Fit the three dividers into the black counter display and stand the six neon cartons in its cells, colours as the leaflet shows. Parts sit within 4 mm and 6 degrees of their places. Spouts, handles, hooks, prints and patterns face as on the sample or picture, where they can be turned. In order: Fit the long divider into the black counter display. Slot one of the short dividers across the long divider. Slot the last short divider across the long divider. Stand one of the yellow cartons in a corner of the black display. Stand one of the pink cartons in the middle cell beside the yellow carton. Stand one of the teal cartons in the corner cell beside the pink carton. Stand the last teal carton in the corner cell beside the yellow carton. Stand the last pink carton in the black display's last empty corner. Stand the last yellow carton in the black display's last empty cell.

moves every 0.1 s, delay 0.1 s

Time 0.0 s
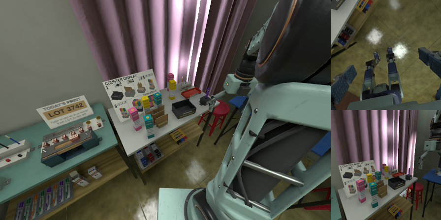C544 R572598349500600499600500498138e532504275

hold
B504499500
B514497500
B527493500
B539490500
B549487500
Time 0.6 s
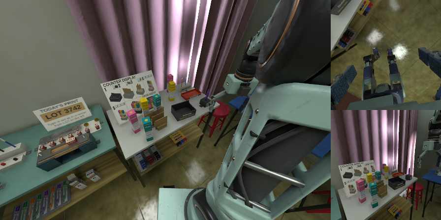C544 R572598349500600499600500498138e532504275

B556486500
B561484501
B561484501
B557485500
B550488500
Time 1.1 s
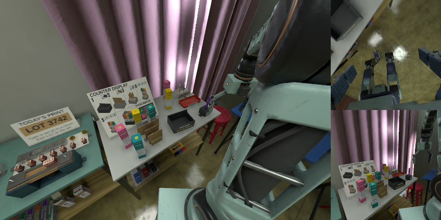C544 R572598349500600499600500498138e531504271

B541490500
B529493500
B517496500
hold
hold
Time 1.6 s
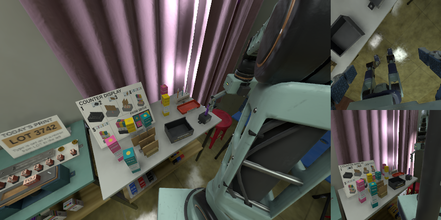C544 R572598349500600499600500498138e532504274

hold
hold
hold
hold
hold
R488501500500502500460
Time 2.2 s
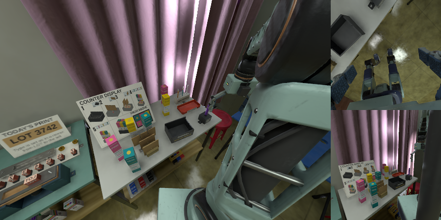C544 R572598349500600499600500498138e532504275

R474502501500505500460
R459503501500509500460
R449504502500511500460
R444504502500511501460
R445504501500511501460
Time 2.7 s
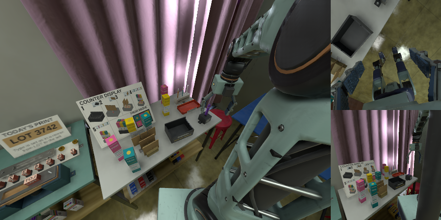C544 R556600349501600499599499486101e533503269

R445504501500512501460
R444504501500512501460
R445504502500511501460
R444504502500511501472
R444504502500512501500
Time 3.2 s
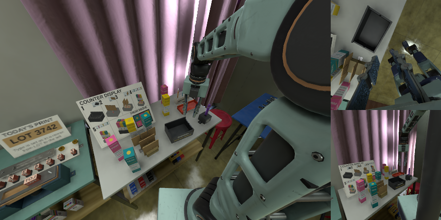C544 R526602349501600499594499466028e531503267

R443504502500512501500
R443504502500512501500
R444504502500512501500
R445505501500512501500e475505509
R445507501501511501500
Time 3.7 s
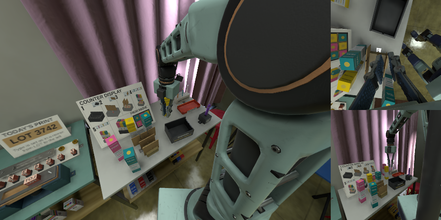C544 R496604350501600499584499446015e522504272

R446513501501511501500
R449520502500512501500
R458531502500512501500
R468541501500511501500
R481548500500511501500
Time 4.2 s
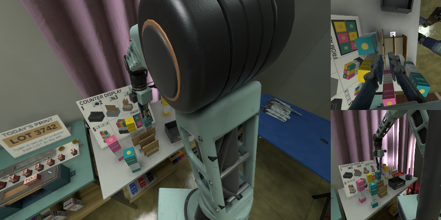C544 R468613350501600499570499429015e505510278

R493551501501511501500
R500542501501508501500
R502530500501506501500e487509506
R501516500
R500505500
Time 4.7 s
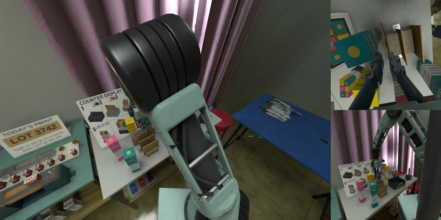C544 R463636350500600500557500418015e494516284

hold
hold
R502506498
R503512495
R503516496
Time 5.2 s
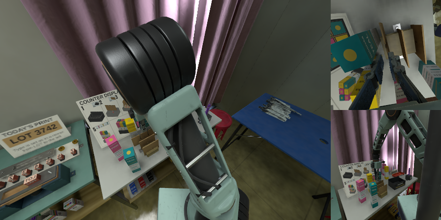C544 R464638350500600500556500417015e493517284

R501517498
R500516499
R500513500
R500508500
hold
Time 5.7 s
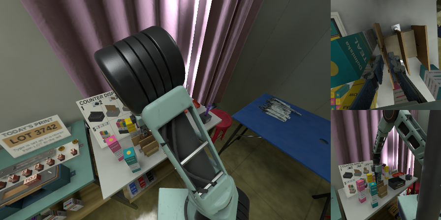C544 R464647348500600500557500417015e491519287

hold
R500499500500500500485
hold
hold
hold
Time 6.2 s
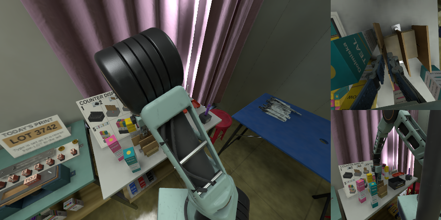C544 R464647348500600500556500417004e490519287

hold
hold
R500498500
R500488500
R500475500
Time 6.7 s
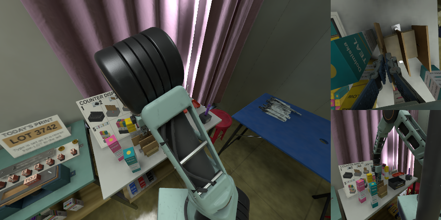C544 R464647348500600500556500417002e490519287

R500460500500501499500
R501449500500502499500
R504445500500503499500
R510447502500503499500
R524459507500503498500
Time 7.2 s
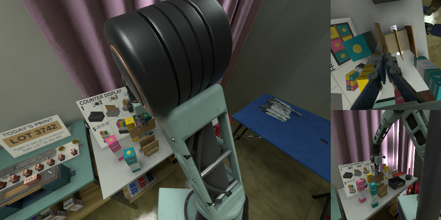C544 R465622349500600501554501416002e499512279

R540473512500503498500
R550490516500503499500
R553504516500504498500
R552514516500504498500
R551517516501503498500
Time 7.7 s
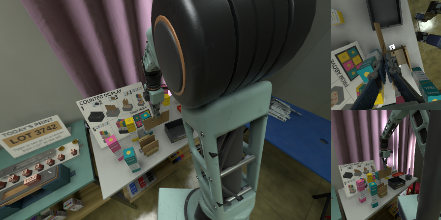C544 R488615356503600501548500413002e509508278

R553518516501503498500
R552518516501503498500e500504515
R549518515501503498500e499506516
R543517514501503498500e500506517
R528518509e499506515
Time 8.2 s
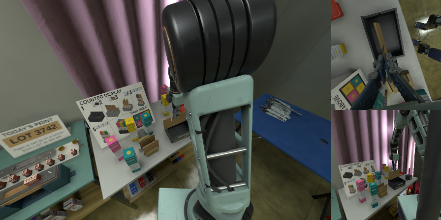C544 R515624365505600502543499410002e511510286

R513518504501501499500
R503512501
R500504500
hold
hold
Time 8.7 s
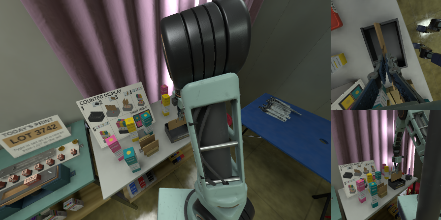C544 R521630366507600503542500409002e510513291

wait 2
R500501500
R499503499
R499507499
R500509500
R499507500
R498504499
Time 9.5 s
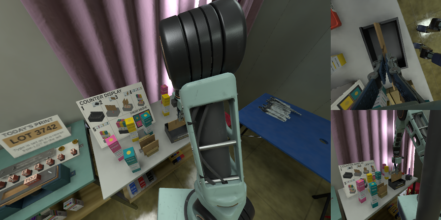C544 R520633366507600503542500409002e509513292

R499505499500500501500
R502509500499500503500
R504513502498500505500
R504515503498500505500
R503519502499500503500
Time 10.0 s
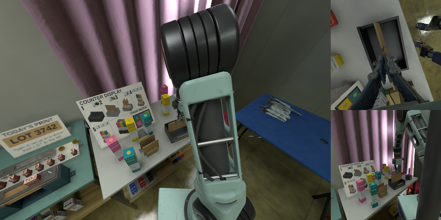C544 R521637366503600501542500409002e510515296

R502522500
R500521500
R500515500
R500508500
hold
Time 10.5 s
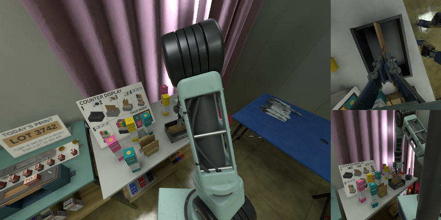C544 R522647367500600500542500409002e509519302

hold
R500501500500500500510
R500501500500500500507
hold
hold
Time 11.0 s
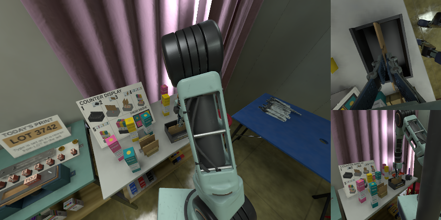C544 R522648367500600500542500409011e509519303

R500494500
R500485500
R494479497500499500500
R482479491500498500500
R470484484500497500503
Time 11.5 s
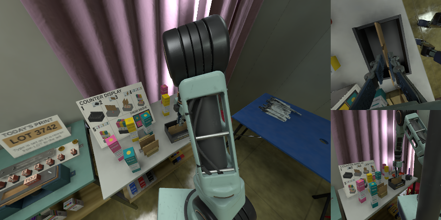C544 R520641366500600500543500410013e510515297

R460489480500496500503
R454493478499496500500
R452495477499495500500
R453495476499495500500
R454494477500496500500
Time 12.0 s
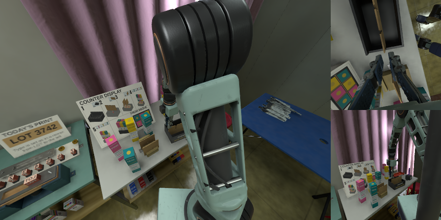C544 R497636354500600500550500413016e507511285

R454495478500496501500
R456498478499496500500e489500487
R464503482499496500500e487502491
R479509490
R491511496500499501500
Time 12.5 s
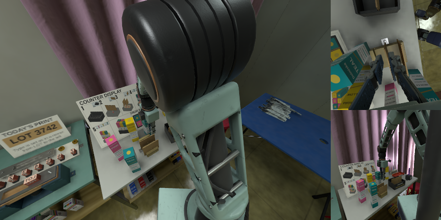C544 R477635344501600500556500417016e502511279

R498506499
hold
hold
R501506499
R501512498
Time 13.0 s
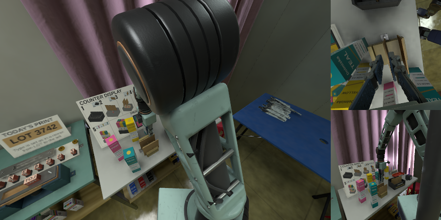C544 R475638342500600500556500417016e500512280

R501516498
R501517500
R500515500
R500513500
hold
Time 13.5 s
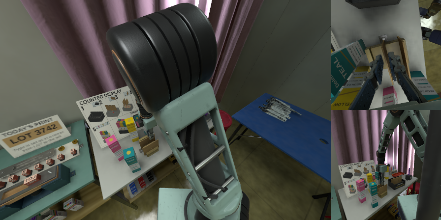C544 R475646342500600500556500417016e497514283

R500502500
R500500500
R500500500500500500484
hold
hold
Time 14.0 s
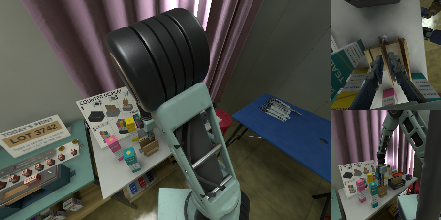C544 R475647342500600500556500417011e496515284

hold
R500494500
R500484500
R500473500500498500500
R501466500500493500500
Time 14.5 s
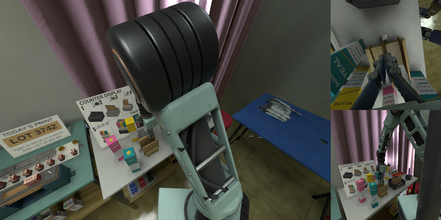C544 R475643342500600500557500418002e498514282

R503465501500488500500
R507466504500485500500
R511470507499483500500
R515472510499481499500
R520477512500481499500
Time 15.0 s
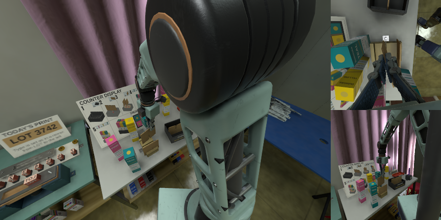C544 R478625344499600500576500435002e508508276

R524482514500481499500
R527486516500482500500
R527491517500482500500
R528494517501482499500
R529497517501482499500
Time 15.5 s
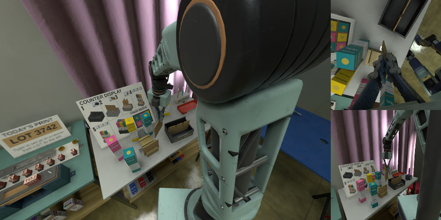C544 R492617352499600499594500465002e515507277

R529499518500481499500
R529500518500481499500
R529500518500482500500
R529501517500482500500
R529501518501482499500
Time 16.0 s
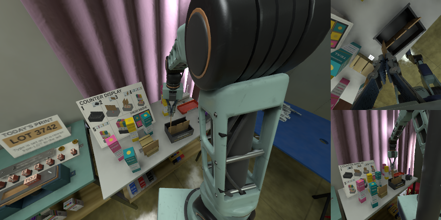C544 R509616363499600499600501502002e517508285

R529501518501481499500
R529502518501481499500
R528503517500482499500e502506515
R525507515500484499500e501506516
R516513510501487500500e501506513
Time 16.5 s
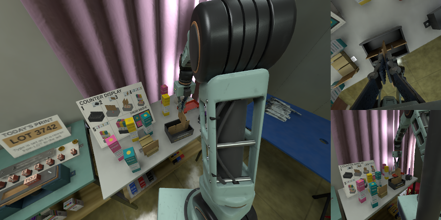C544 R523618372500600499595500532002e519511291

R508513505501492500500
hold
R500501500500499500500
hold
hold
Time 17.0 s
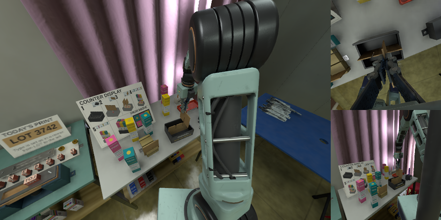C544 R526621374500600500591500542002e519512295

R499502501
R498504502
R498507501
R499511500
R500517500
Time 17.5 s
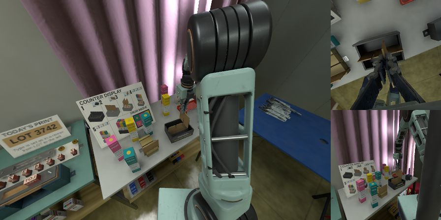C544 R525624374500600500591500542002e519513296

R500521501
R499520502
R499516502
R499514501
R500516500
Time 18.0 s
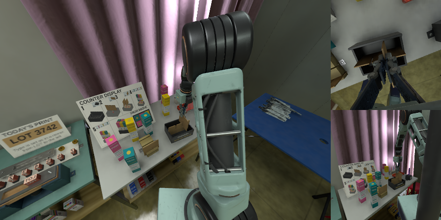C544 R525633375500600499591500542002e518516301

R500526500
R500535500
R500531500
R500522500
R500511500
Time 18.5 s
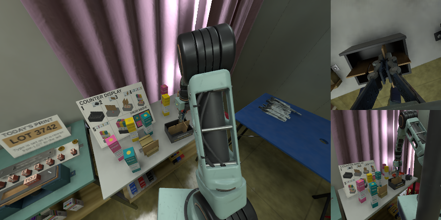C544 R525646375500600499591500542002e516520307

R500504500
hold
hold
R500501500500500500510
R500501500500500500507
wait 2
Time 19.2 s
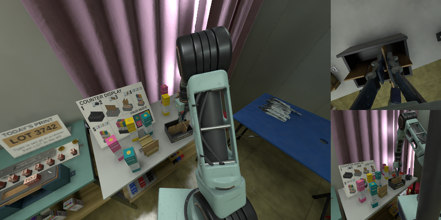C544 R525648375500600499591500542013e516521308

R500493500
R500483500501501500500
R498475498501506500500
R493473493500513500503
R487475489499518500500
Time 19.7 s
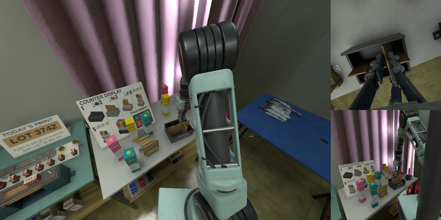C544 R525642374500600500592500538013e516518305

R482481484499519500500
R480487481500519500500
R478492478500519500500
R476495478499519501500e491493480
R476497478499519501500
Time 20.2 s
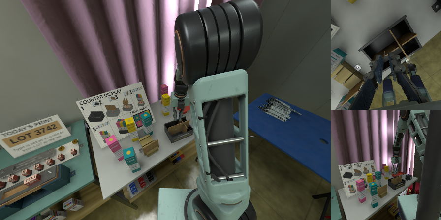C544 R515632366501600500600499505016e514512293

R475499478499520500500
R476500478500519500500
R476502478500519501500
R476502478499519501500
R476502478499520500500
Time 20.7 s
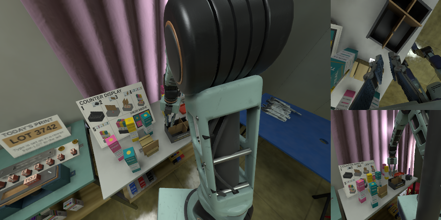C544 R503631354500600500595500469016e511509283

R476502479500520500500
R476502478500519501500
R476501478499519501500
R476503478499520501500
R476504478500519500500
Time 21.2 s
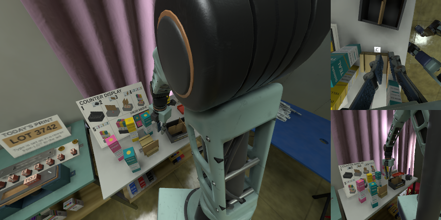C544 R490632341500600500578500437016e510507275

R480508481500517500500
R486513487499514501500
R492513493499510501500
R497507498
hold
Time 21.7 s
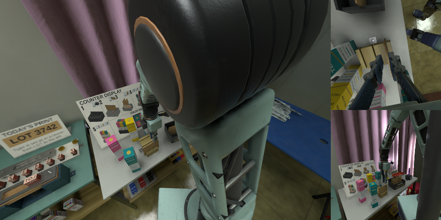C544 R481637333500600500557500418016e506508273

hold
R501506499
R502512498
R502517499
R501517499
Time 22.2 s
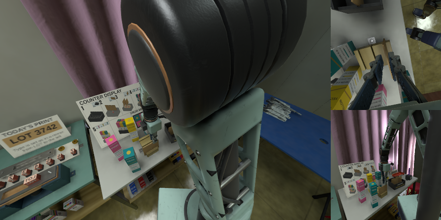C544 R481640333500600500556500417016e505509274

R500516500
R500513500
R500507500
hold
hold
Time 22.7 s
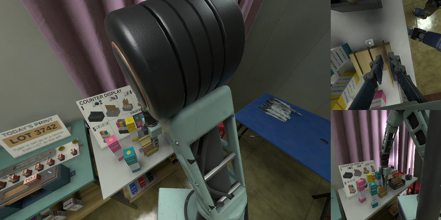C544 R482648332500600500557500418016e500511277

R500500500500500500484
hold
hold
hold
hold
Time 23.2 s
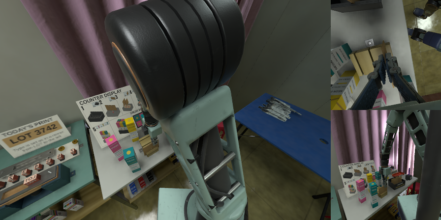C544 R482648332500600500557500418003e500511278

hold
R500498500
R500489500
R500478500e510492487
R501471500500496500500
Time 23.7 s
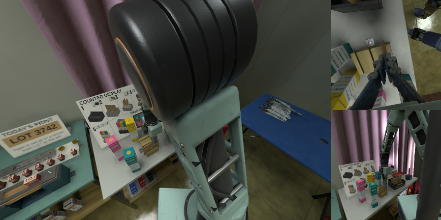C544 R482644332500600500556500417002e502510276

R501470501500491500500
R504473504500487499500
R506475507500483499500
R509478510500482500500
R512481513500481500500
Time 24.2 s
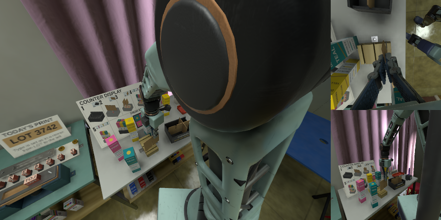C544 R484630335500600500573500432002e511506271

R514484516500481500500
R515488518500482499500
R516490519500482499500
R517492519501482500500
R518494519501482500500
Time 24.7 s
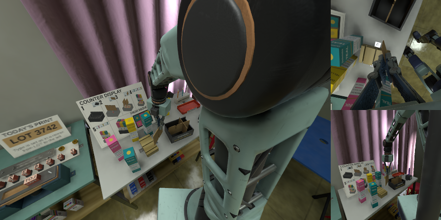C544 R492622345499600500593500464002e515506273

R518495520501482499500
R517496520500481499500
R517496520500481499500
R518497520501481500500
R518497520501482500500
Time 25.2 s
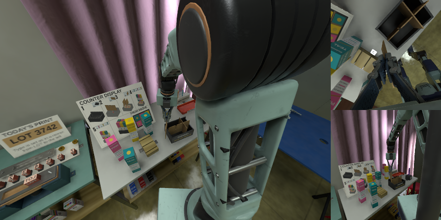C544 R501620355500600500600500495002e514507278

R517496520500482499500
R517497520500482499500
R517499520501482500500
R517501519501482500500
R513506515500485499500
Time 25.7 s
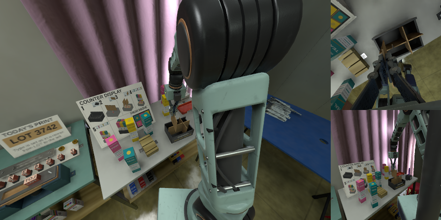C544 R510618366500600500596500529002e514509286

R508511509500489499500
R504509504501493500500e496503506
R501503501
hold
hold
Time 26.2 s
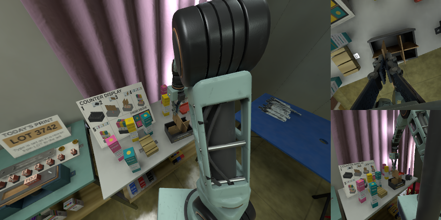C544 R513622369500600500591500542002e513511291

R500502500498500499500
R500504499
R500508500498500499500
R500511500
R500517500
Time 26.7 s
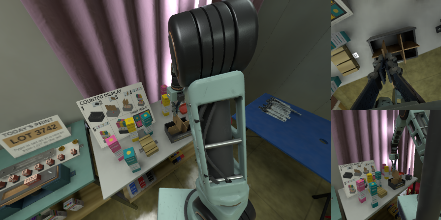C544 R513624369501600498591500542002e512513292

R500521500
R499520501
R499517502
R499515502
R500515500
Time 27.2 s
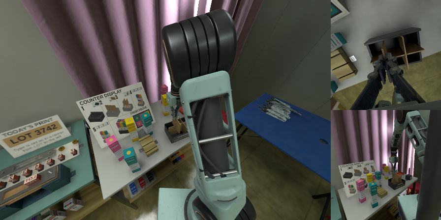C544 R512634370502600497591500542002e510516298

R500525499
R500535499
R500533500
R500522500
R500510500
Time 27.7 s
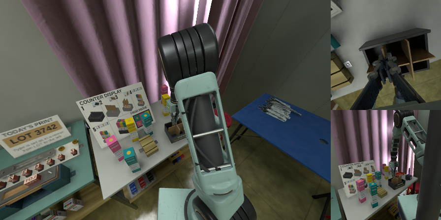C544 R513646369501600498591500542002e508520303

R500505500
hold
hold
R500501500500500500510
R500501500500500500507
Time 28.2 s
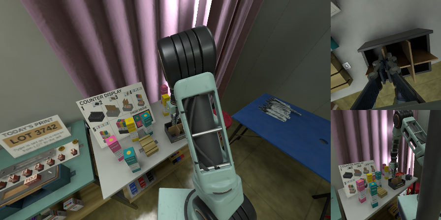C544 R513648369501600498591500542003e508521304

hold
hold
R500497500
R500489500
R499478502501500501540
R496468512503500502540
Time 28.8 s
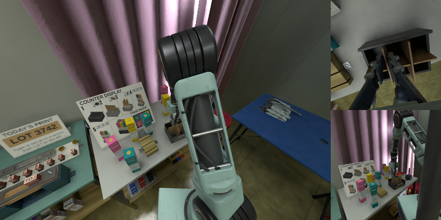C544 R513646369501600498591500542013e508520303

R493462523505500502540
R490464534506500502540e500498496
R488468540507501503500e498503503
R487472543507501503500e498506509
R488472545507500503500e499508512
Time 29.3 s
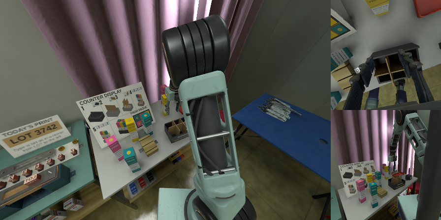C544 R508628383497600507591500542065e510517300

R487474545507500503500
R487474545507500503500
R487476542507500503500
R489481538506500503500
R492493526505500502500
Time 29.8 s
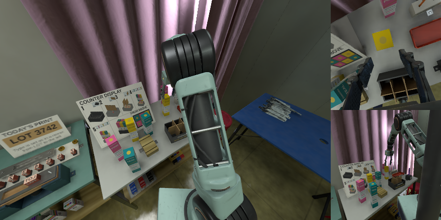C544 R501614406492598518591500541065e509523308

R496505515
R498507505502500501500
hold
hold
hold
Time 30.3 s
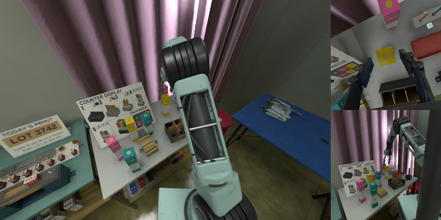C544 R499614414489597523591500541066e509526312

R499508500
R498515500
R498520500
R499520500
R500519500
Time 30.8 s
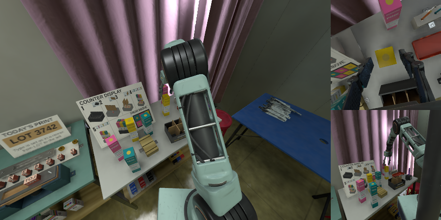C544 R498619414489597523591500541066e508527313

R500515501
R500508500
hold
hold
R500500500500500500478
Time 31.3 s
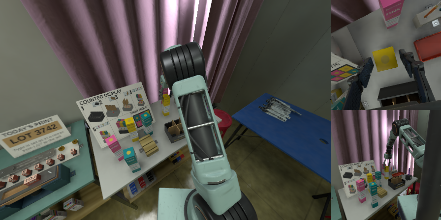C544 R498625414489597523591500541066e508529315

hold
hold
hold
R501498500
R501488500
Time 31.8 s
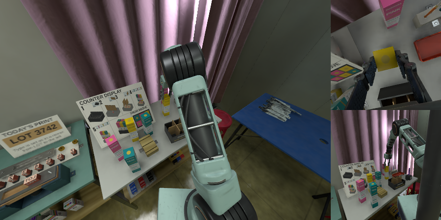C544 R498625414489597523591500541046e508529315

R501475499
R505462494e502488487
R510453488
R518455479
R525462471
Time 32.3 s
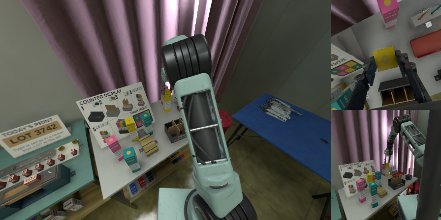C544 R500611412489597523591500541046e510523309

R531473466
R534481462
R535487460
R536490460
R535492461
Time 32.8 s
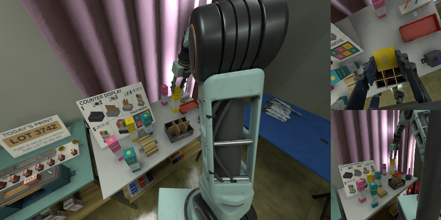C544 R517596393489596524591500541046e520510290

R533495463
R523503474
R512511486
R504510496
hold
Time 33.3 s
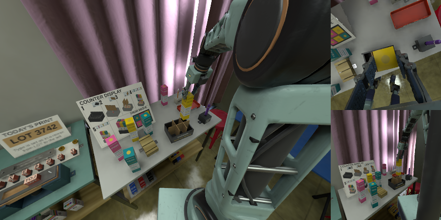C544 R531596378489596524591500542046e528505277

hold
hold
R500501502
R500502503
R500506503
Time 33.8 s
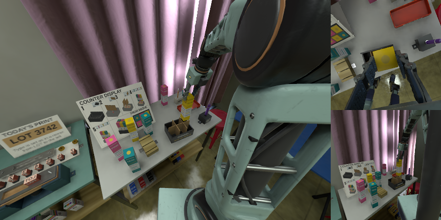C544 R531597378489597523591500542046e528505278

R500510501
R500513498
R499514496
R499522497
R499531500
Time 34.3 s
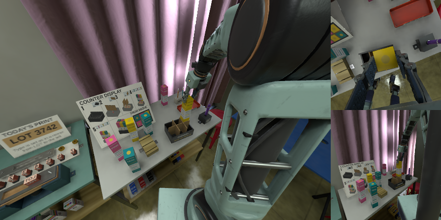C544 R531603378489597523591500542046e527505279

R500537501
R500539501
R501530501e493506515
R501520500e494504511
R500509500
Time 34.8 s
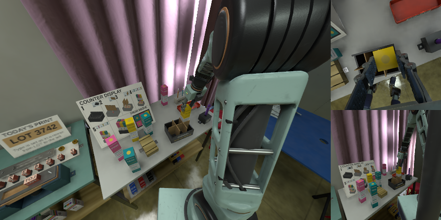C544 R531621378489597523591500542046e525508287

hold
R500501500500500500497
hold
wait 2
R499501500500500500509
hold
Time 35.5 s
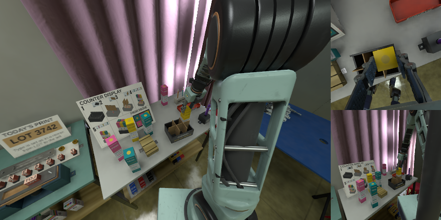C544 R531623378489597523591500542045e524509288

hold
R500500500
R500494500
R500484500
R497476506501499500511
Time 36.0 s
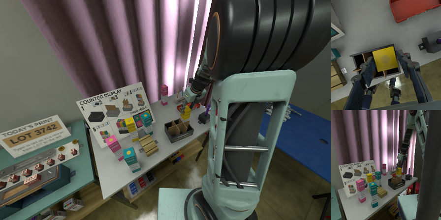C544 R531623378489597523591500542055e524508288

R492473516503498501500
R486478529505498503500
R481487539505498503500
R478494546506498503500
R476498547507498503500
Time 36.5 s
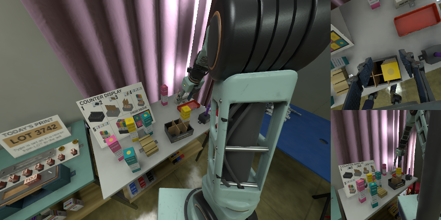C544 R525611389486595529590500544066e523509290

R476499547507498504500
R476499547507497504500
R477500548507497503500e492519528
R476499549507498503500
R475499549507498504500
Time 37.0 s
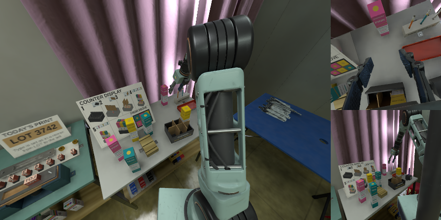C544 R512610414478590538588501548066e519518305

R476499547508498504500
R478500546508498503500
R477502545507498503500
R482507537506498503500
R489512523505498502500
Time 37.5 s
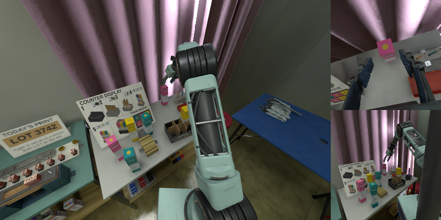C544 R499611440472584546585500552066e517532321

R496511511
R499505504502500501500
hold
hold
hold
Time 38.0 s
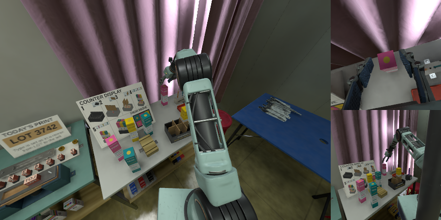C544 R496615446469581550585500553066e518537326

R499508500
R498516500
R499521500
R500520500
R500518500e497506504
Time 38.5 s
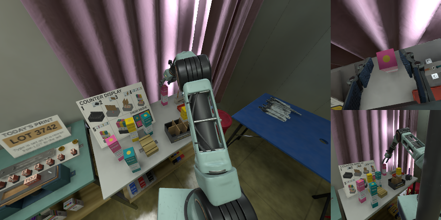C544 R495620446469581550585500553066e518538327

R500515500
R500509500
hold
hold
R500500500500500500478
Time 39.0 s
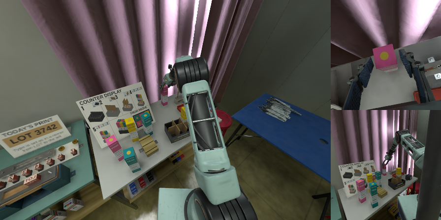C544 R495626446469581550585500553066e517540328

hold
hold
hold
hold
hold
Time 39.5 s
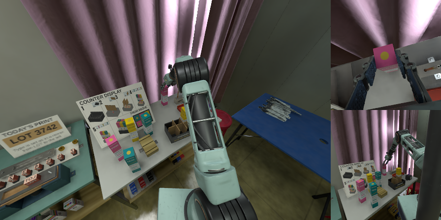C544 R495626446469581550585500553046e517540328

R500498500500501500500
R500489500500503500500
R499478498500506500500
R496470491500511500500
R494468484500517500500
R490473476500519500500
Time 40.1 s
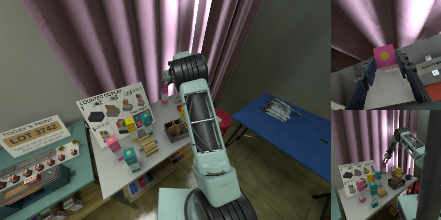C544 R495619444473581552589500545046e513536323

R488480470500520500500
R487486467499520500500
R487489466499519500500
R487492465500519500500
R487493464500520500500e460500462
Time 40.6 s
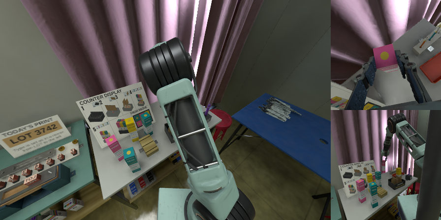C544 R489608429493581558599500511046e497525304

R488492463499520500500e460505463
R491492463499520500500
R497492463499520500500
R502492463499519500500
R508492464500519499500
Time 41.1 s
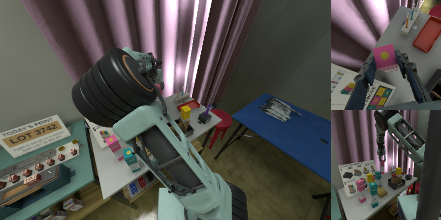C544 R485603407516581556596501472046e477526281

R514492465500520499500
R519492467499520500500
R523493470499520500500
R526494471499520499500e486511487
R526493472499519499500e487511490
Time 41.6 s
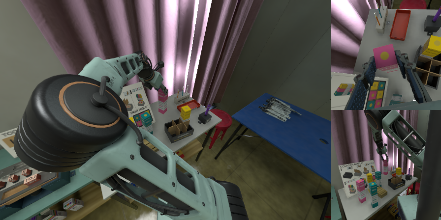C544 R493599391533581549582501442046e471529271

R527493473499519500500
R528493473499520500500
R528494472499520499500
R526496474499519499500
R518505481500515499500
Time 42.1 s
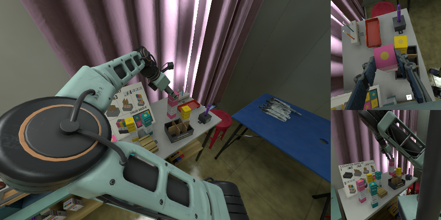C544 R508595377548581533556501417046e466533266

R511512490500510500500
R504510496499505500500
R502503499
hold
hold
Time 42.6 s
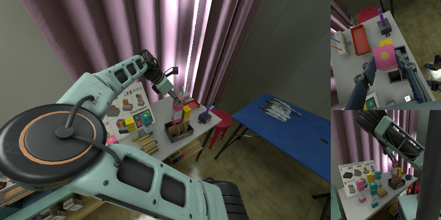C544 R514598371553581525542500409046e464536267

R503500503499501498500
R507501506498501498500
R505505505
R502509501
R500512498
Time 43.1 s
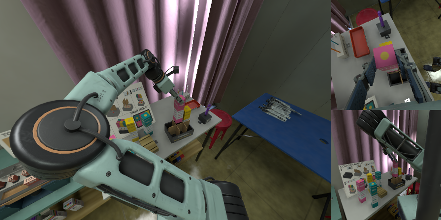C544 R516598373555581522541497409046e464537270

R501515498
R501523498
R499531499
R499537501
R499539501
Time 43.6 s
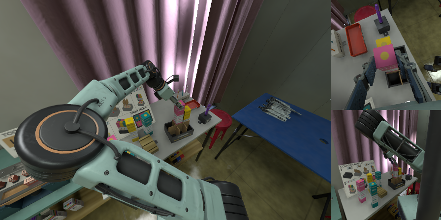C544 R516609372555581523541498409046e461540271

R500530501
R500520500
R499509500500500500500
hold
hold
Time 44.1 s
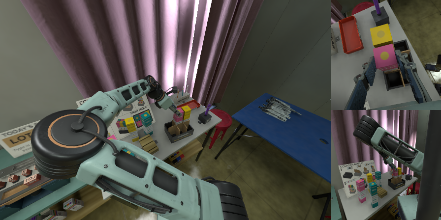C544 R516623372555580522541497409046e458545274

R500500500500500500508
hold
hold
hold
R500494500e499500499
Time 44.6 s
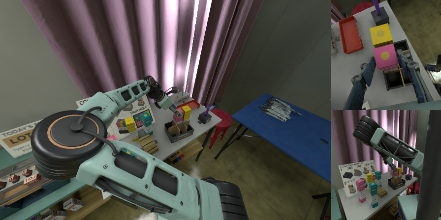C544 R516623372555580522541497409054e458545274

R500484500e501496497
R495473499498499503511e510484495
R486463498495496509500e522469495
R474463496493494513500
R463472494493494514500
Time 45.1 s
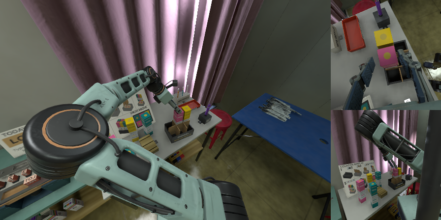C544 R513612372550584521544497410064e463538272

R452482493492494514500
R449491493492494514500
R448496494492494514500
R448500493492493514500
R448507493492493514500e506497510
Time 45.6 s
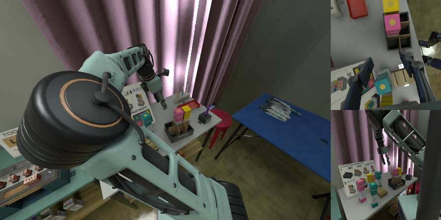C544 R488603368525596513554497416065e473527272

R452516493492494515500e503501513
R465522495493495512500
R482523498495496509500
R493518499498498506500
hold
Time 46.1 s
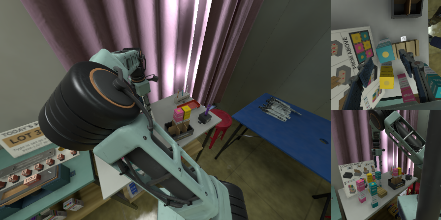C544 R468611365503600501563499423065e475527278

R499502499
R500500500500500500500
hold
R500504500
R500512499500499500500
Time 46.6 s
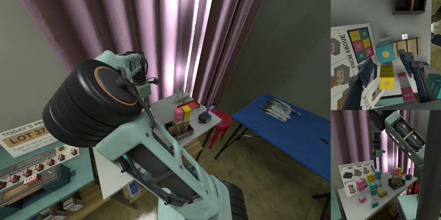C544 R467613365500600500564500423065e475527279

R500518500
R501520500
R501519500
R500516500
R500512500
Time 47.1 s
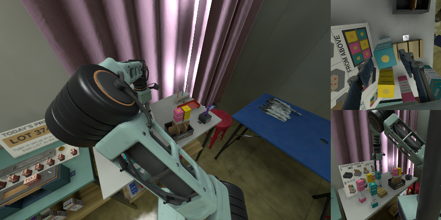C544 R467622364500600500564500423065e474529280

hold
hold
hold
R500500500500500500479
hold
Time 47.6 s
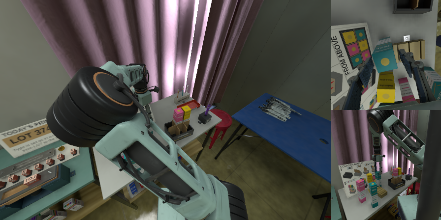C544 R467625364500600500564500423065e473530280

hold
hold
hold
hold
R500494500500500500497e498501499
R500485500500501500500
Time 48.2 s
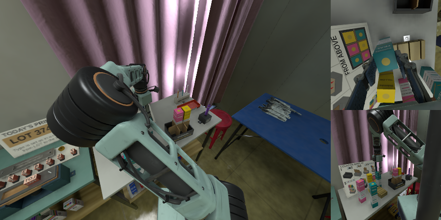C544 R467625364500600500564500423046e473530280

R501472500500502500500
R505460500500504500500
R510453500500506500500
R516454500500507500500
R525459501499507500500e514488499
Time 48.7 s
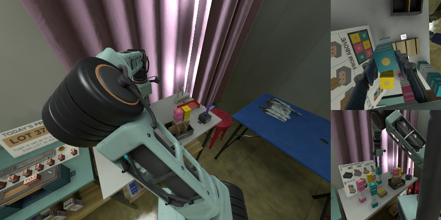C544 R469609365500600500560500420045e477525278

R535467502499507500500e514489501
R544478502500507500500e516490502
R548488501500506500500e516491502
R550495501500506500500e514492505
R548499502500507500500
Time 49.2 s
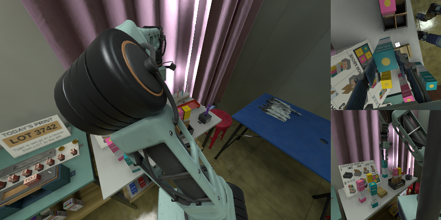C544 R491593366500600500548500412045e487518278

R537504502500506499500
R523510501500503499500
R509511501
R502506501500501500500
hold
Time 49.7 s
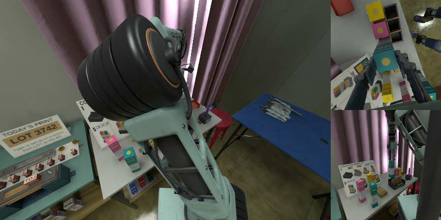C544 R505596366500600500542500409045e490517281

hold
R501500501500499499500
R502502503
R502506503
R502509501
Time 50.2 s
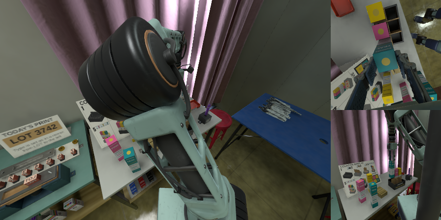C544 R506597367500600500542500409045e489518282

R502512499
R503515498
R502522499
R500530500
R499538501e490510510
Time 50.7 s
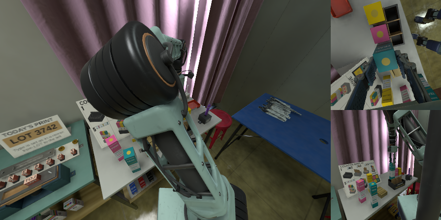C544 R507605367500600500542500409045e488519283

R499539501e489512511
R498530500e492509508
R499519500e496505505
R500508500e499502502
Re500501501
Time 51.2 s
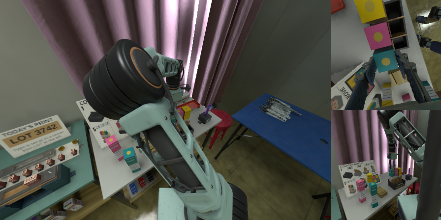C544 R507622367500600500542500409045e484524287

hold
hold
hold
hold
R500500500500500500509
hold
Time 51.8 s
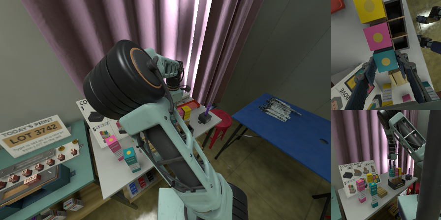C544 R507622367500600500542500409045e484524287

hold
hold
R500494500
R500484500
R500482500e510490495
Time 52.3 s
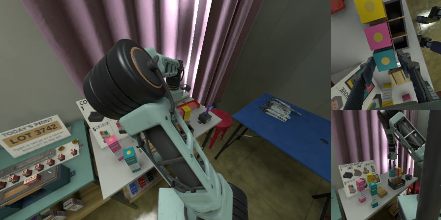C544 R507619367500600500542500409055e485523286

R500490499e521485497
Re528484499
R501500500e530484500
Re529486501
Re528488502
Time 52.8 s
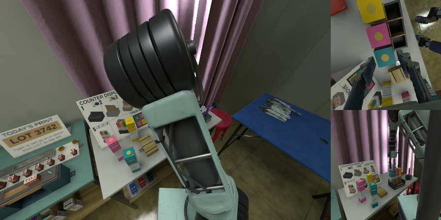C544 R507617367501600500542500409055e495516286

Re526491502
Re523493502
Re522494503
Re521494503
Re520495503
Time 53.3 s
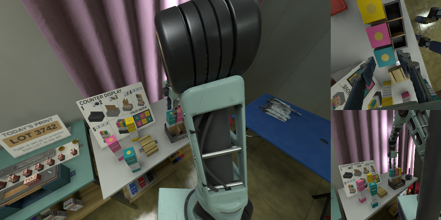C544 R507617367501600500542500409054e509511287

R500500500e519497503
Re518498503
Re517498503
Re516498503
R500500500e515499503
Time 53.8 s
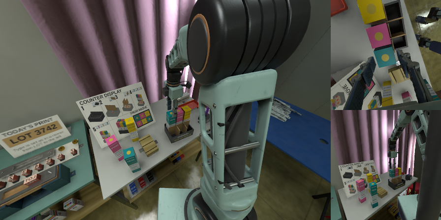C544 R507617367501600500542500409054e518509288

Re515499503
Re515499503
Re515500503
Re515501504
Re514501504
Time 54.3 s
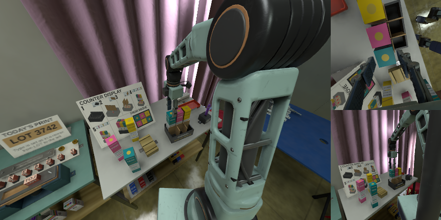C544 R507617367500600500542500409055e528509290

Re514501504
Re516501504
R496497495500500500511
R488489486e503495488
R478486475500501500500
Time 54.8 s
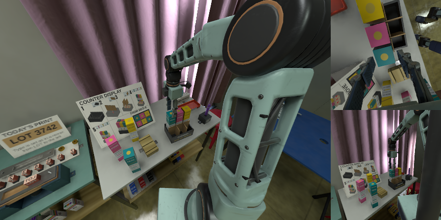C544 R505616365500600500542500409060e533509291

R472491466
R466496460
R464497459499501501500
R464497459
R465497459
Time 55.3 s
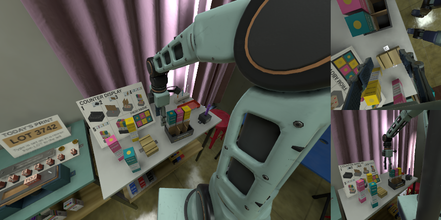C544 R489612346500600500541500409066e530505278

R464497458500501500500
R464497458
R465498459499501500500
R464498459
R464498458499501501500
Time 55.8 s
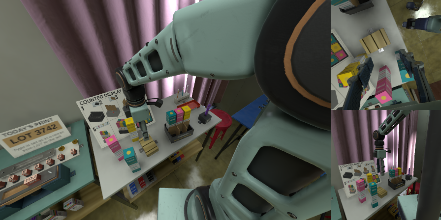C544 R470610323501600501539500408066e527503267

R465499459
R471503466
R482510480
R492513491499501500500
R497508497
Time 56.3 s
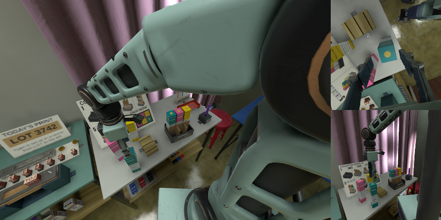C544 R457613306501600501538500408066e525503266

hold
hold
hold
R501507499
R502514498
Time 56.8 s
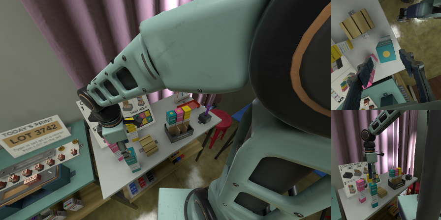C544 R456614306501600500537500407066e524503267

R502519499e500502512
R501519500500500501500
R500518500
R499515500
R500508500
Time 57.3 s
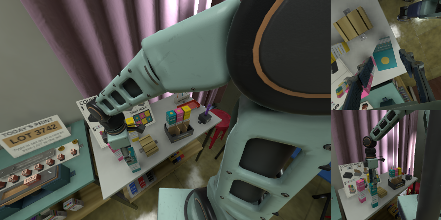C544 R457623305500600500538500407066e523504273

hold
R500500500
R500500500500500500478
hold
hold
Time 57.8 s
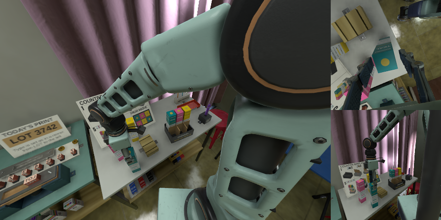C544 R457625305500600500538500407062e523505274

hold
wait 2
R500500500500500500497
Re502501505
Re505501510
Re506502512
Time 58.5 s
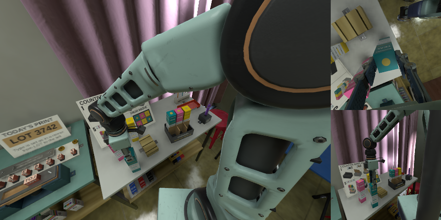C544 R457625305500600500538500407046e523505275

Re507503513
R500501500e507504514
Re508504517
R500501500e509505519
R500500500e510507520
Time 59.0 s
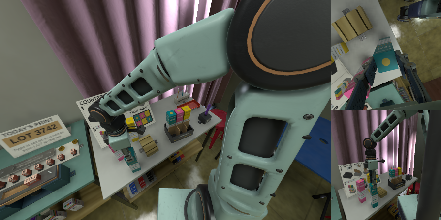C544 R457625305500600500538500407045e527506282

R500492500500498500500e510503509
R501481500500496500500e509498495
R507470504500491500500e513494483
R514465509500485500500e518494481
R521467515500482499500e525498490
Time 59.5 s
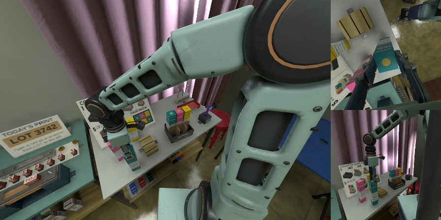C544 R458617306500600500544500410045e533506283

R528472519499481499500
R532478521499481500500
R534482523499481500500
R535486524500481499500
R535489525500482499500e536516517
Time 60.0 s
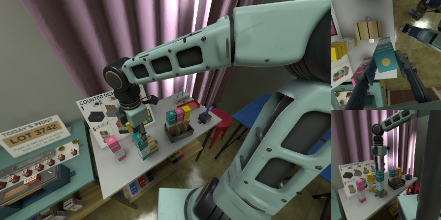C544 R472603316499600500572501430045e551509285

R535492525500482499500e534518516
R536493526500481499500e533519513
R536493525500482499500e531519511
R536494524500482499500
R536496525500482499500
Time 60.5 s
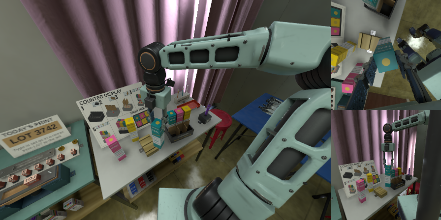C544 R491598331499600500591500459045e571519293

R536496525500482499500
R536496525500482499500
R536496525500481500500e523522507
R536496525500482500500e521522508
R537496526500481499500e518521507
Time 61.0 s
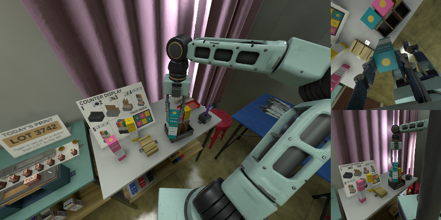C544 R510595344499600500600501492045e584530296

R535496525500482499500e515518506
R535496525501482499500e514518505
R536496525501482499500
R534499524500482499500e506506499
R526505519500485500500e503501497
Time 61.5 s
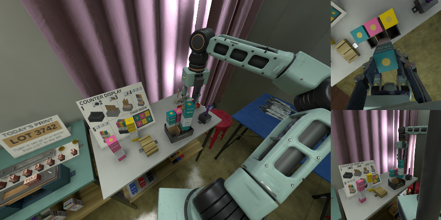C544 R530593358500600500596500526045e593540299

R515511511501490500500e504504498
R506509504501495499500e503505500
R502504501
hold
hold
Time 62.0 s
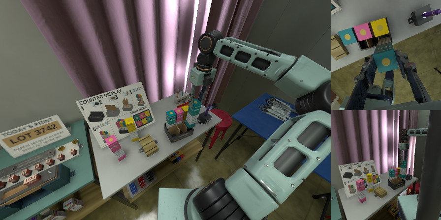C544 R538596364500600500591500542045e595542299

R497501506
R495502511
R496506509
R499510503
R498512500
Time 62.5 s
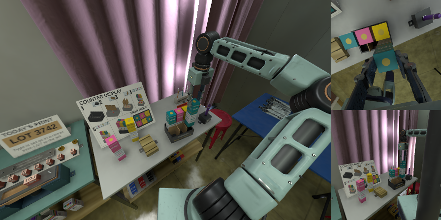C544 R537598367500600500591500542045e593542301

R496514501
R497522501e505510505
R500531501e508514505
R501537500e509515503
R502539499e508515503
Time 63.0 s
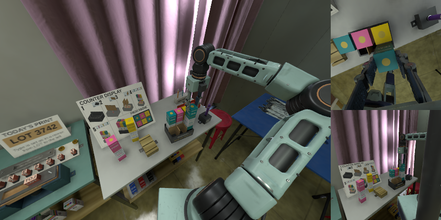C544 R535609368500600500591500542045e595547304

R501530499e506512502
R500520500
R500509500
hold
hold
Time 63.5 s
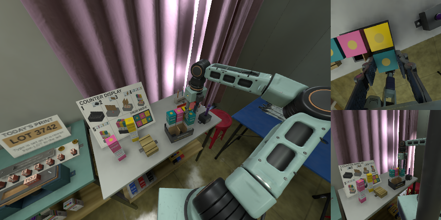C544 R536622368500600500591500542045e598552305

R500502500500500500509
hold
R500501500
hold
R500492500
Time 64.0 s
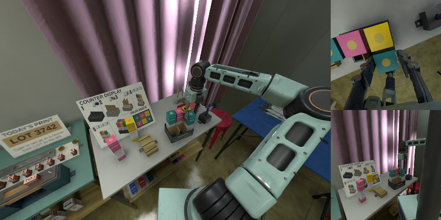C544 R536623367500600500591500542055e598552305

R500481500
R495475498500499500511
R487475494500498500500e493491502
R473483489499497500500
R459492483499497500500
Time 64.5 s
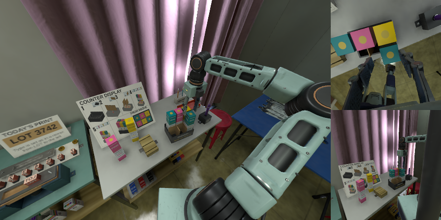C544 R532613366500600500590500543066e596548304

R449497479500497500500e480490514
R447499478500496500500e477491516
R447499478500496500500e474491517
R447499479500496501500e472491517
R448498478500496501500e470491517
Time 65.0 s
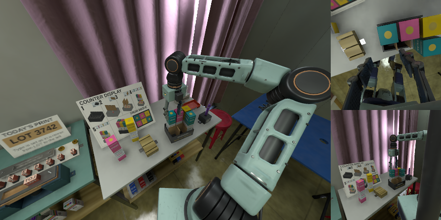C544 R505611354501600501587499549066e584542311

R447498478500496501500e466491518
R448499478499496501500e464492517
R448499478499497501500e462494516
R447498479500497501500e458494514
R446498478500496501500e456495513
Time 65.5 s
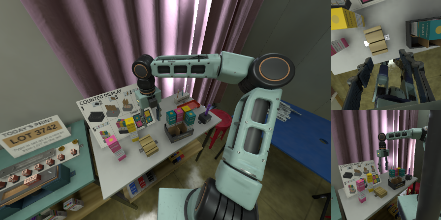C544 R474610341501600500583499556066e560536322

R446499478500496501500e455496511
R447499478500496501500e454498509
R447498478500496501500e452499507
R447498478500496501500e452501505
R449499479500496501500e453503503
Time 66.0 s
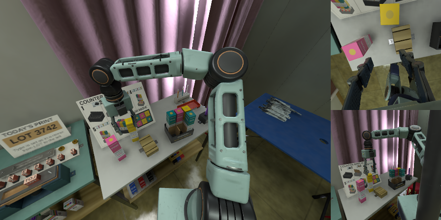C544 R449609329501600500579499561066e539535326

R453500481500497501500e456505501
R465504486500498501500e467506500
R481512492501498501500e483506502
R494514498
R500507500
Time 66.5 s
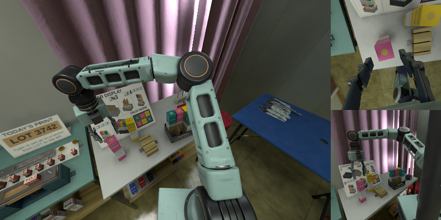C544 R430613321501600500576499565066e518538327

hold
hold
hold
R498507502
R496514504499499500500
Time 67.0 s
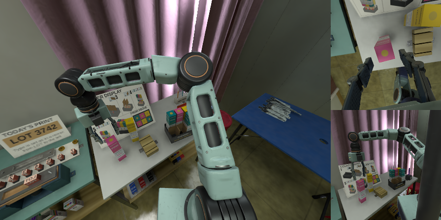C544 R430614322500600501576500565066e518538327

R497518503
R499519501
R500517500
R500514500e500507504
R500509500
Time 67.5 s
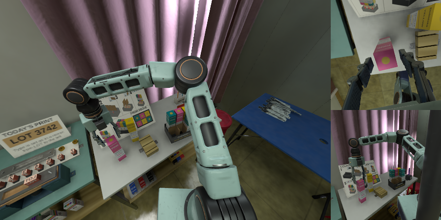C544 R429623323500600500575500566066e516542329

hold
hold
R500499500500500500478
hold
hold
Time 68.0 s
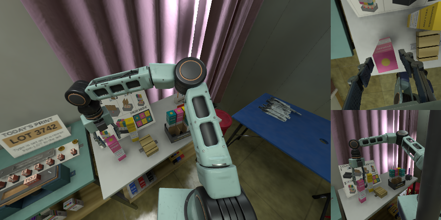C544 R429624322500600499576500565060e516543330

hold
R501499500
R502490500
R506480500500501500500
R520477501500503500500e522487495
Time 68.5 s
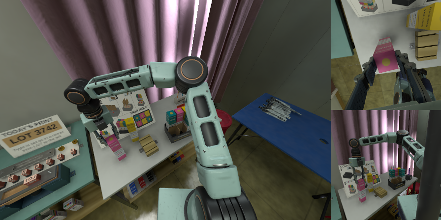C544 R430621322500600500576500565046e517542329

R537479503500504500500e538486495
R549482505500504500500e548485492
R553484505500504500500e552486489
R553485504500504499500e552489487
R553485506500505499500e550492486
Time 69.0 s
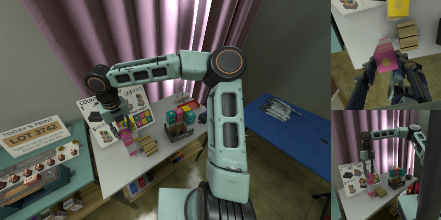C544 R452611325499600500580500560046e537534325

R552485509499505499500e548497485
R551485513499504499500e547500484
R550485517499504499500e543503484
R549485521499505499500e540505484
R548485525500505499500e535507485
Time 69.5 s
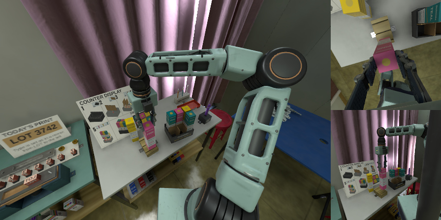C544 R479603332499600500585501553046e564533317

R546485528500504499500e530508487
R544485530500504499500e525507489
R542486531500505499500e521506490
R541487531500505499500e517506491
R537490527500504499500e513506493
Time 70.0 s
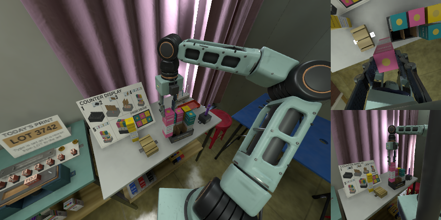C544 R503595348499600500589501545046e581537310

R525500518
R513510510500501499500
R505510504
hold
hold
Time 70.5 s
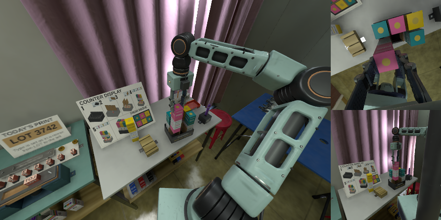C544 R513596355500600499591500542046e586540308

hold
hold
hold
R497501502
R495502504
R496506504
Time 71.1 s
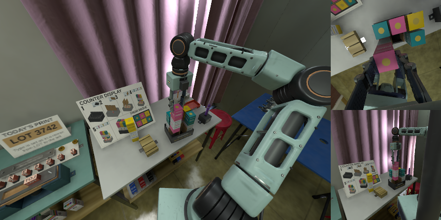C544 R512596355500600500591500542046e585540308

R499510502
R501512502
R502514503
R501522502e506511504
R500531500e507514506
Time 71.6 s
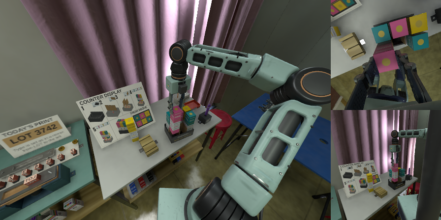C544 R512603357500600500591500542046e585541310

R500538500e507514506
R500540499e506514506
R500530499e505511504
R500519499e503506502
R500508500e502503501
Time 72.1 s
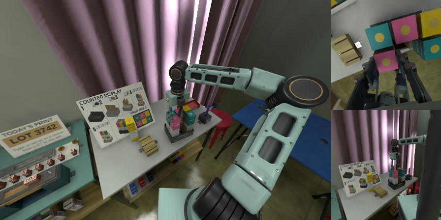C544 R511621356500600500591500542046e588549313

hold
R500501500500501500497
hold
hold
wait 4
R500501500500500500509
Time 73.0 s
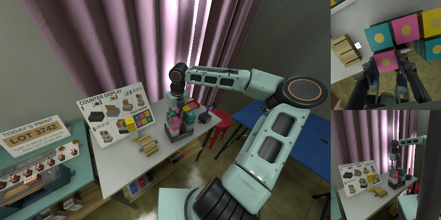C544 R511622356500600500591500542045e588549314

hold
hold
hold
R500494500
R500484500
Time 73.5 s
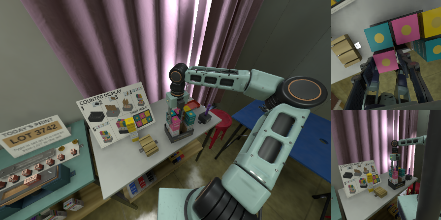C544 R511622356500600500591500542055e588549314

R496472500
R490462500e489486499
R478461499500500500511e481486505
R466467499e472485511
R456477499e465486515
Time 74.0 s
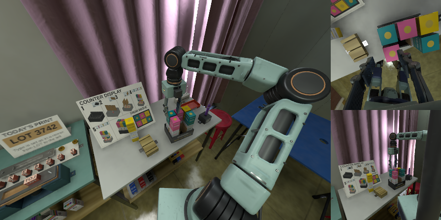C544 R503604356500600500591500541065e580541314

R451485499e461488517
R450493499e461492517
R450497498e460495517
R449500498e460498516
R448502498501501501500e459500515
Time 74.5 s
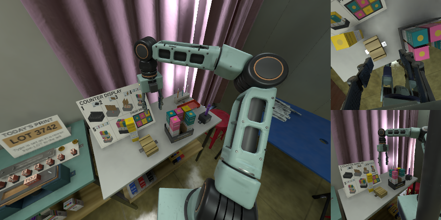C544 R479600355501600499591500541065e562538322

R449505499e459503514
R451508499e458506513
R452514499e460509512
R458522499e465512511
R469525499
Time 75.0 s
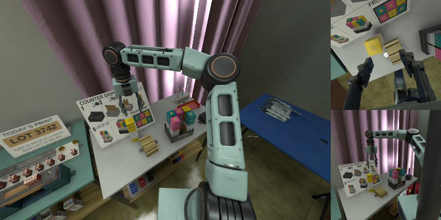C544 R452605354501600500591499541065e538540329

R484525500
R495518501
hold
R501501500
hold
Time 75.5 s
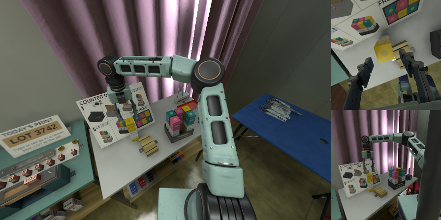C544 R446613353500600500591500541066e531544332

hold
R498507502
R496515504
R497518504e498510506
R499516502e501509505
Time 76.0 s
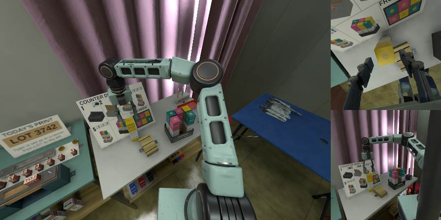C544 R445618354500600500591500541066e530545333

R500509500
hold
hold
R500500500500500500478
hold
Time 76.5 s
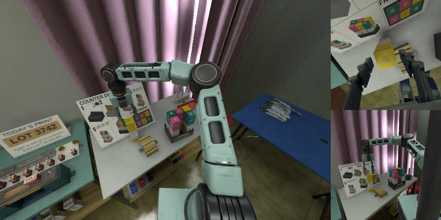C544 R444621355500600500591500541065e530547334

hold
hold
hold
hold
R500494500500500500497
R500483500
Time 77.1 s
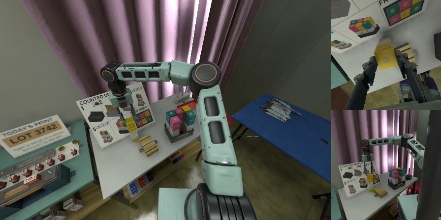C544 R444621355500600500591500541046e530547334

R500469500
R500456499e498486491
R500449499e496485490
R500448500e493485489
R502447500e492484488
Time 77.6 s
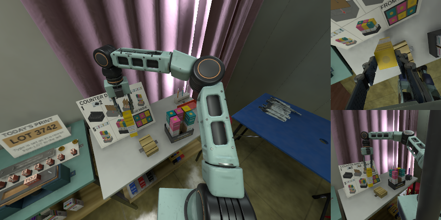C544 R445603355500600500591500541045e529541330

R505449499500500500500e494484487
R515453498e503479482
R529461497e517475479
R542470497
R549480497
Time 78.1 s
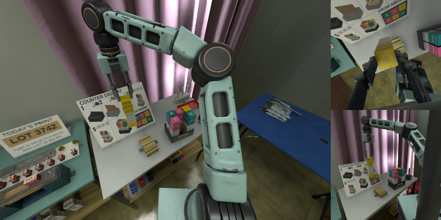C544 R451577354500600500591500541045e530531322

R551486497
R552488496e540484473
R552489496e537487473
R552488496499499499500e537493477
R552488496e533493474
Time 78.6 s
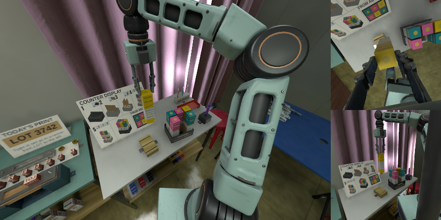C544 R478568353499600501591501541045e552522309

R552488497e529491469
R551488496e527494471
R553488496500500499500e524493468
R553489496e522495469
R553490496e517495469
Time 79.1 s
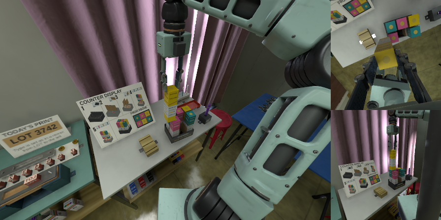C544 R507562351499600500591501541045e569518293

R548499497e518499474
R537513497
R526530499
R512543500
R503551500
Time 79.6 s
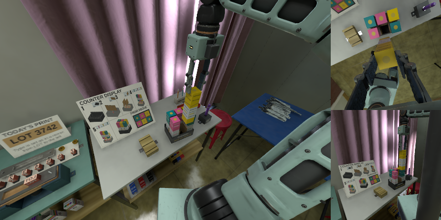C544 R529566349499600500591500542045e580520282

R499552500e514512503
R500545500
R500534500
R500520500
hold
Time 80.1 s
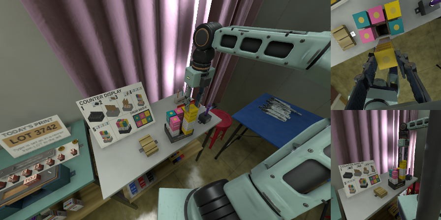C544 R530590349500600500591500542045e587524282

R500501500500499500500
hold
hold
R499499504
R496500510
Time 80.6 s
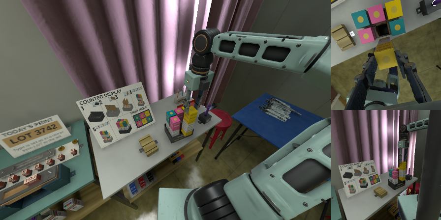C544 R530592349500600500591500542045e587525283

R490501523
R486501532e486503530
R488501526
R494502514
R499505504
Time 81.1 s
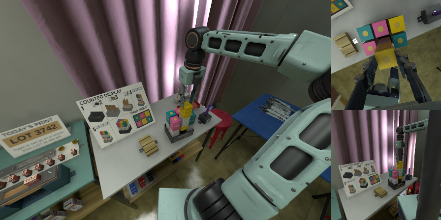C544 R525593360500600499591500542045e582526293

R500509501
R499512501
R499515502
R499522501
R500530501e507509507
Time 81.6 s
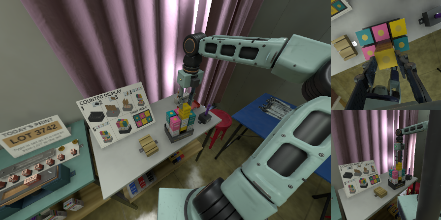C544 R524598362500600500591500542045e581527295

R501535500e508511508
R501535499e506510507
R500526498
R500515499
R500506500
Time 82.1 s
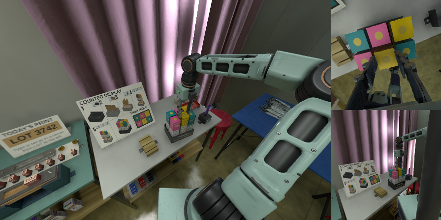C544 R524615362500600500591500542045e584531299

R500502500
hold
hold
R500500500500500500509
hold
hold
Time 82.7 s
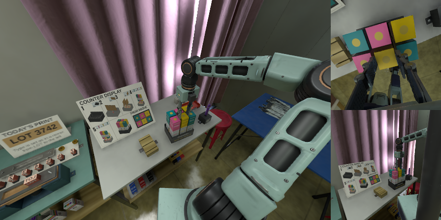C544 R524617362500600500591500542047e584532299

hold
R500498500
R500492500
R500484500500500500536
R500472500
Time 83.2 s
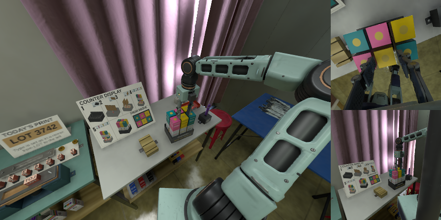C544 R524616362500600500591500542055e584531299

R500463500e496492493
R500461500e496493494
R500463500e494492494
R500471500
R500480500
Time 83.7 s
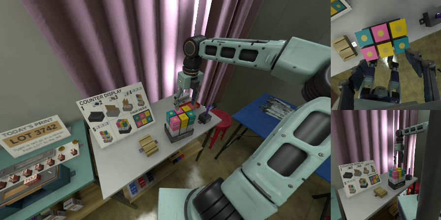C544 R524597362500600500591500542090e582527295

R500490500
hold
hold
hold
hold
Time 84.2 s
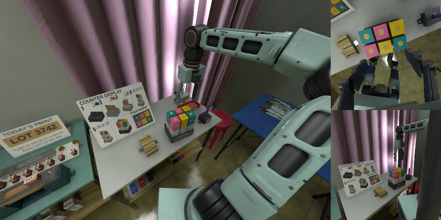C544 R524592362500600500591500542090e580525294

hold
hold
hold
hold
hold
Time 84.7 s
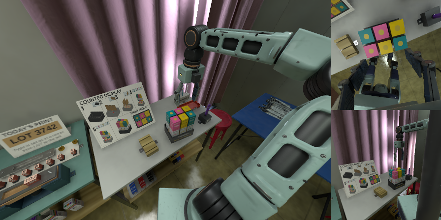C544 R524592362500600500591500542091e580525294

done
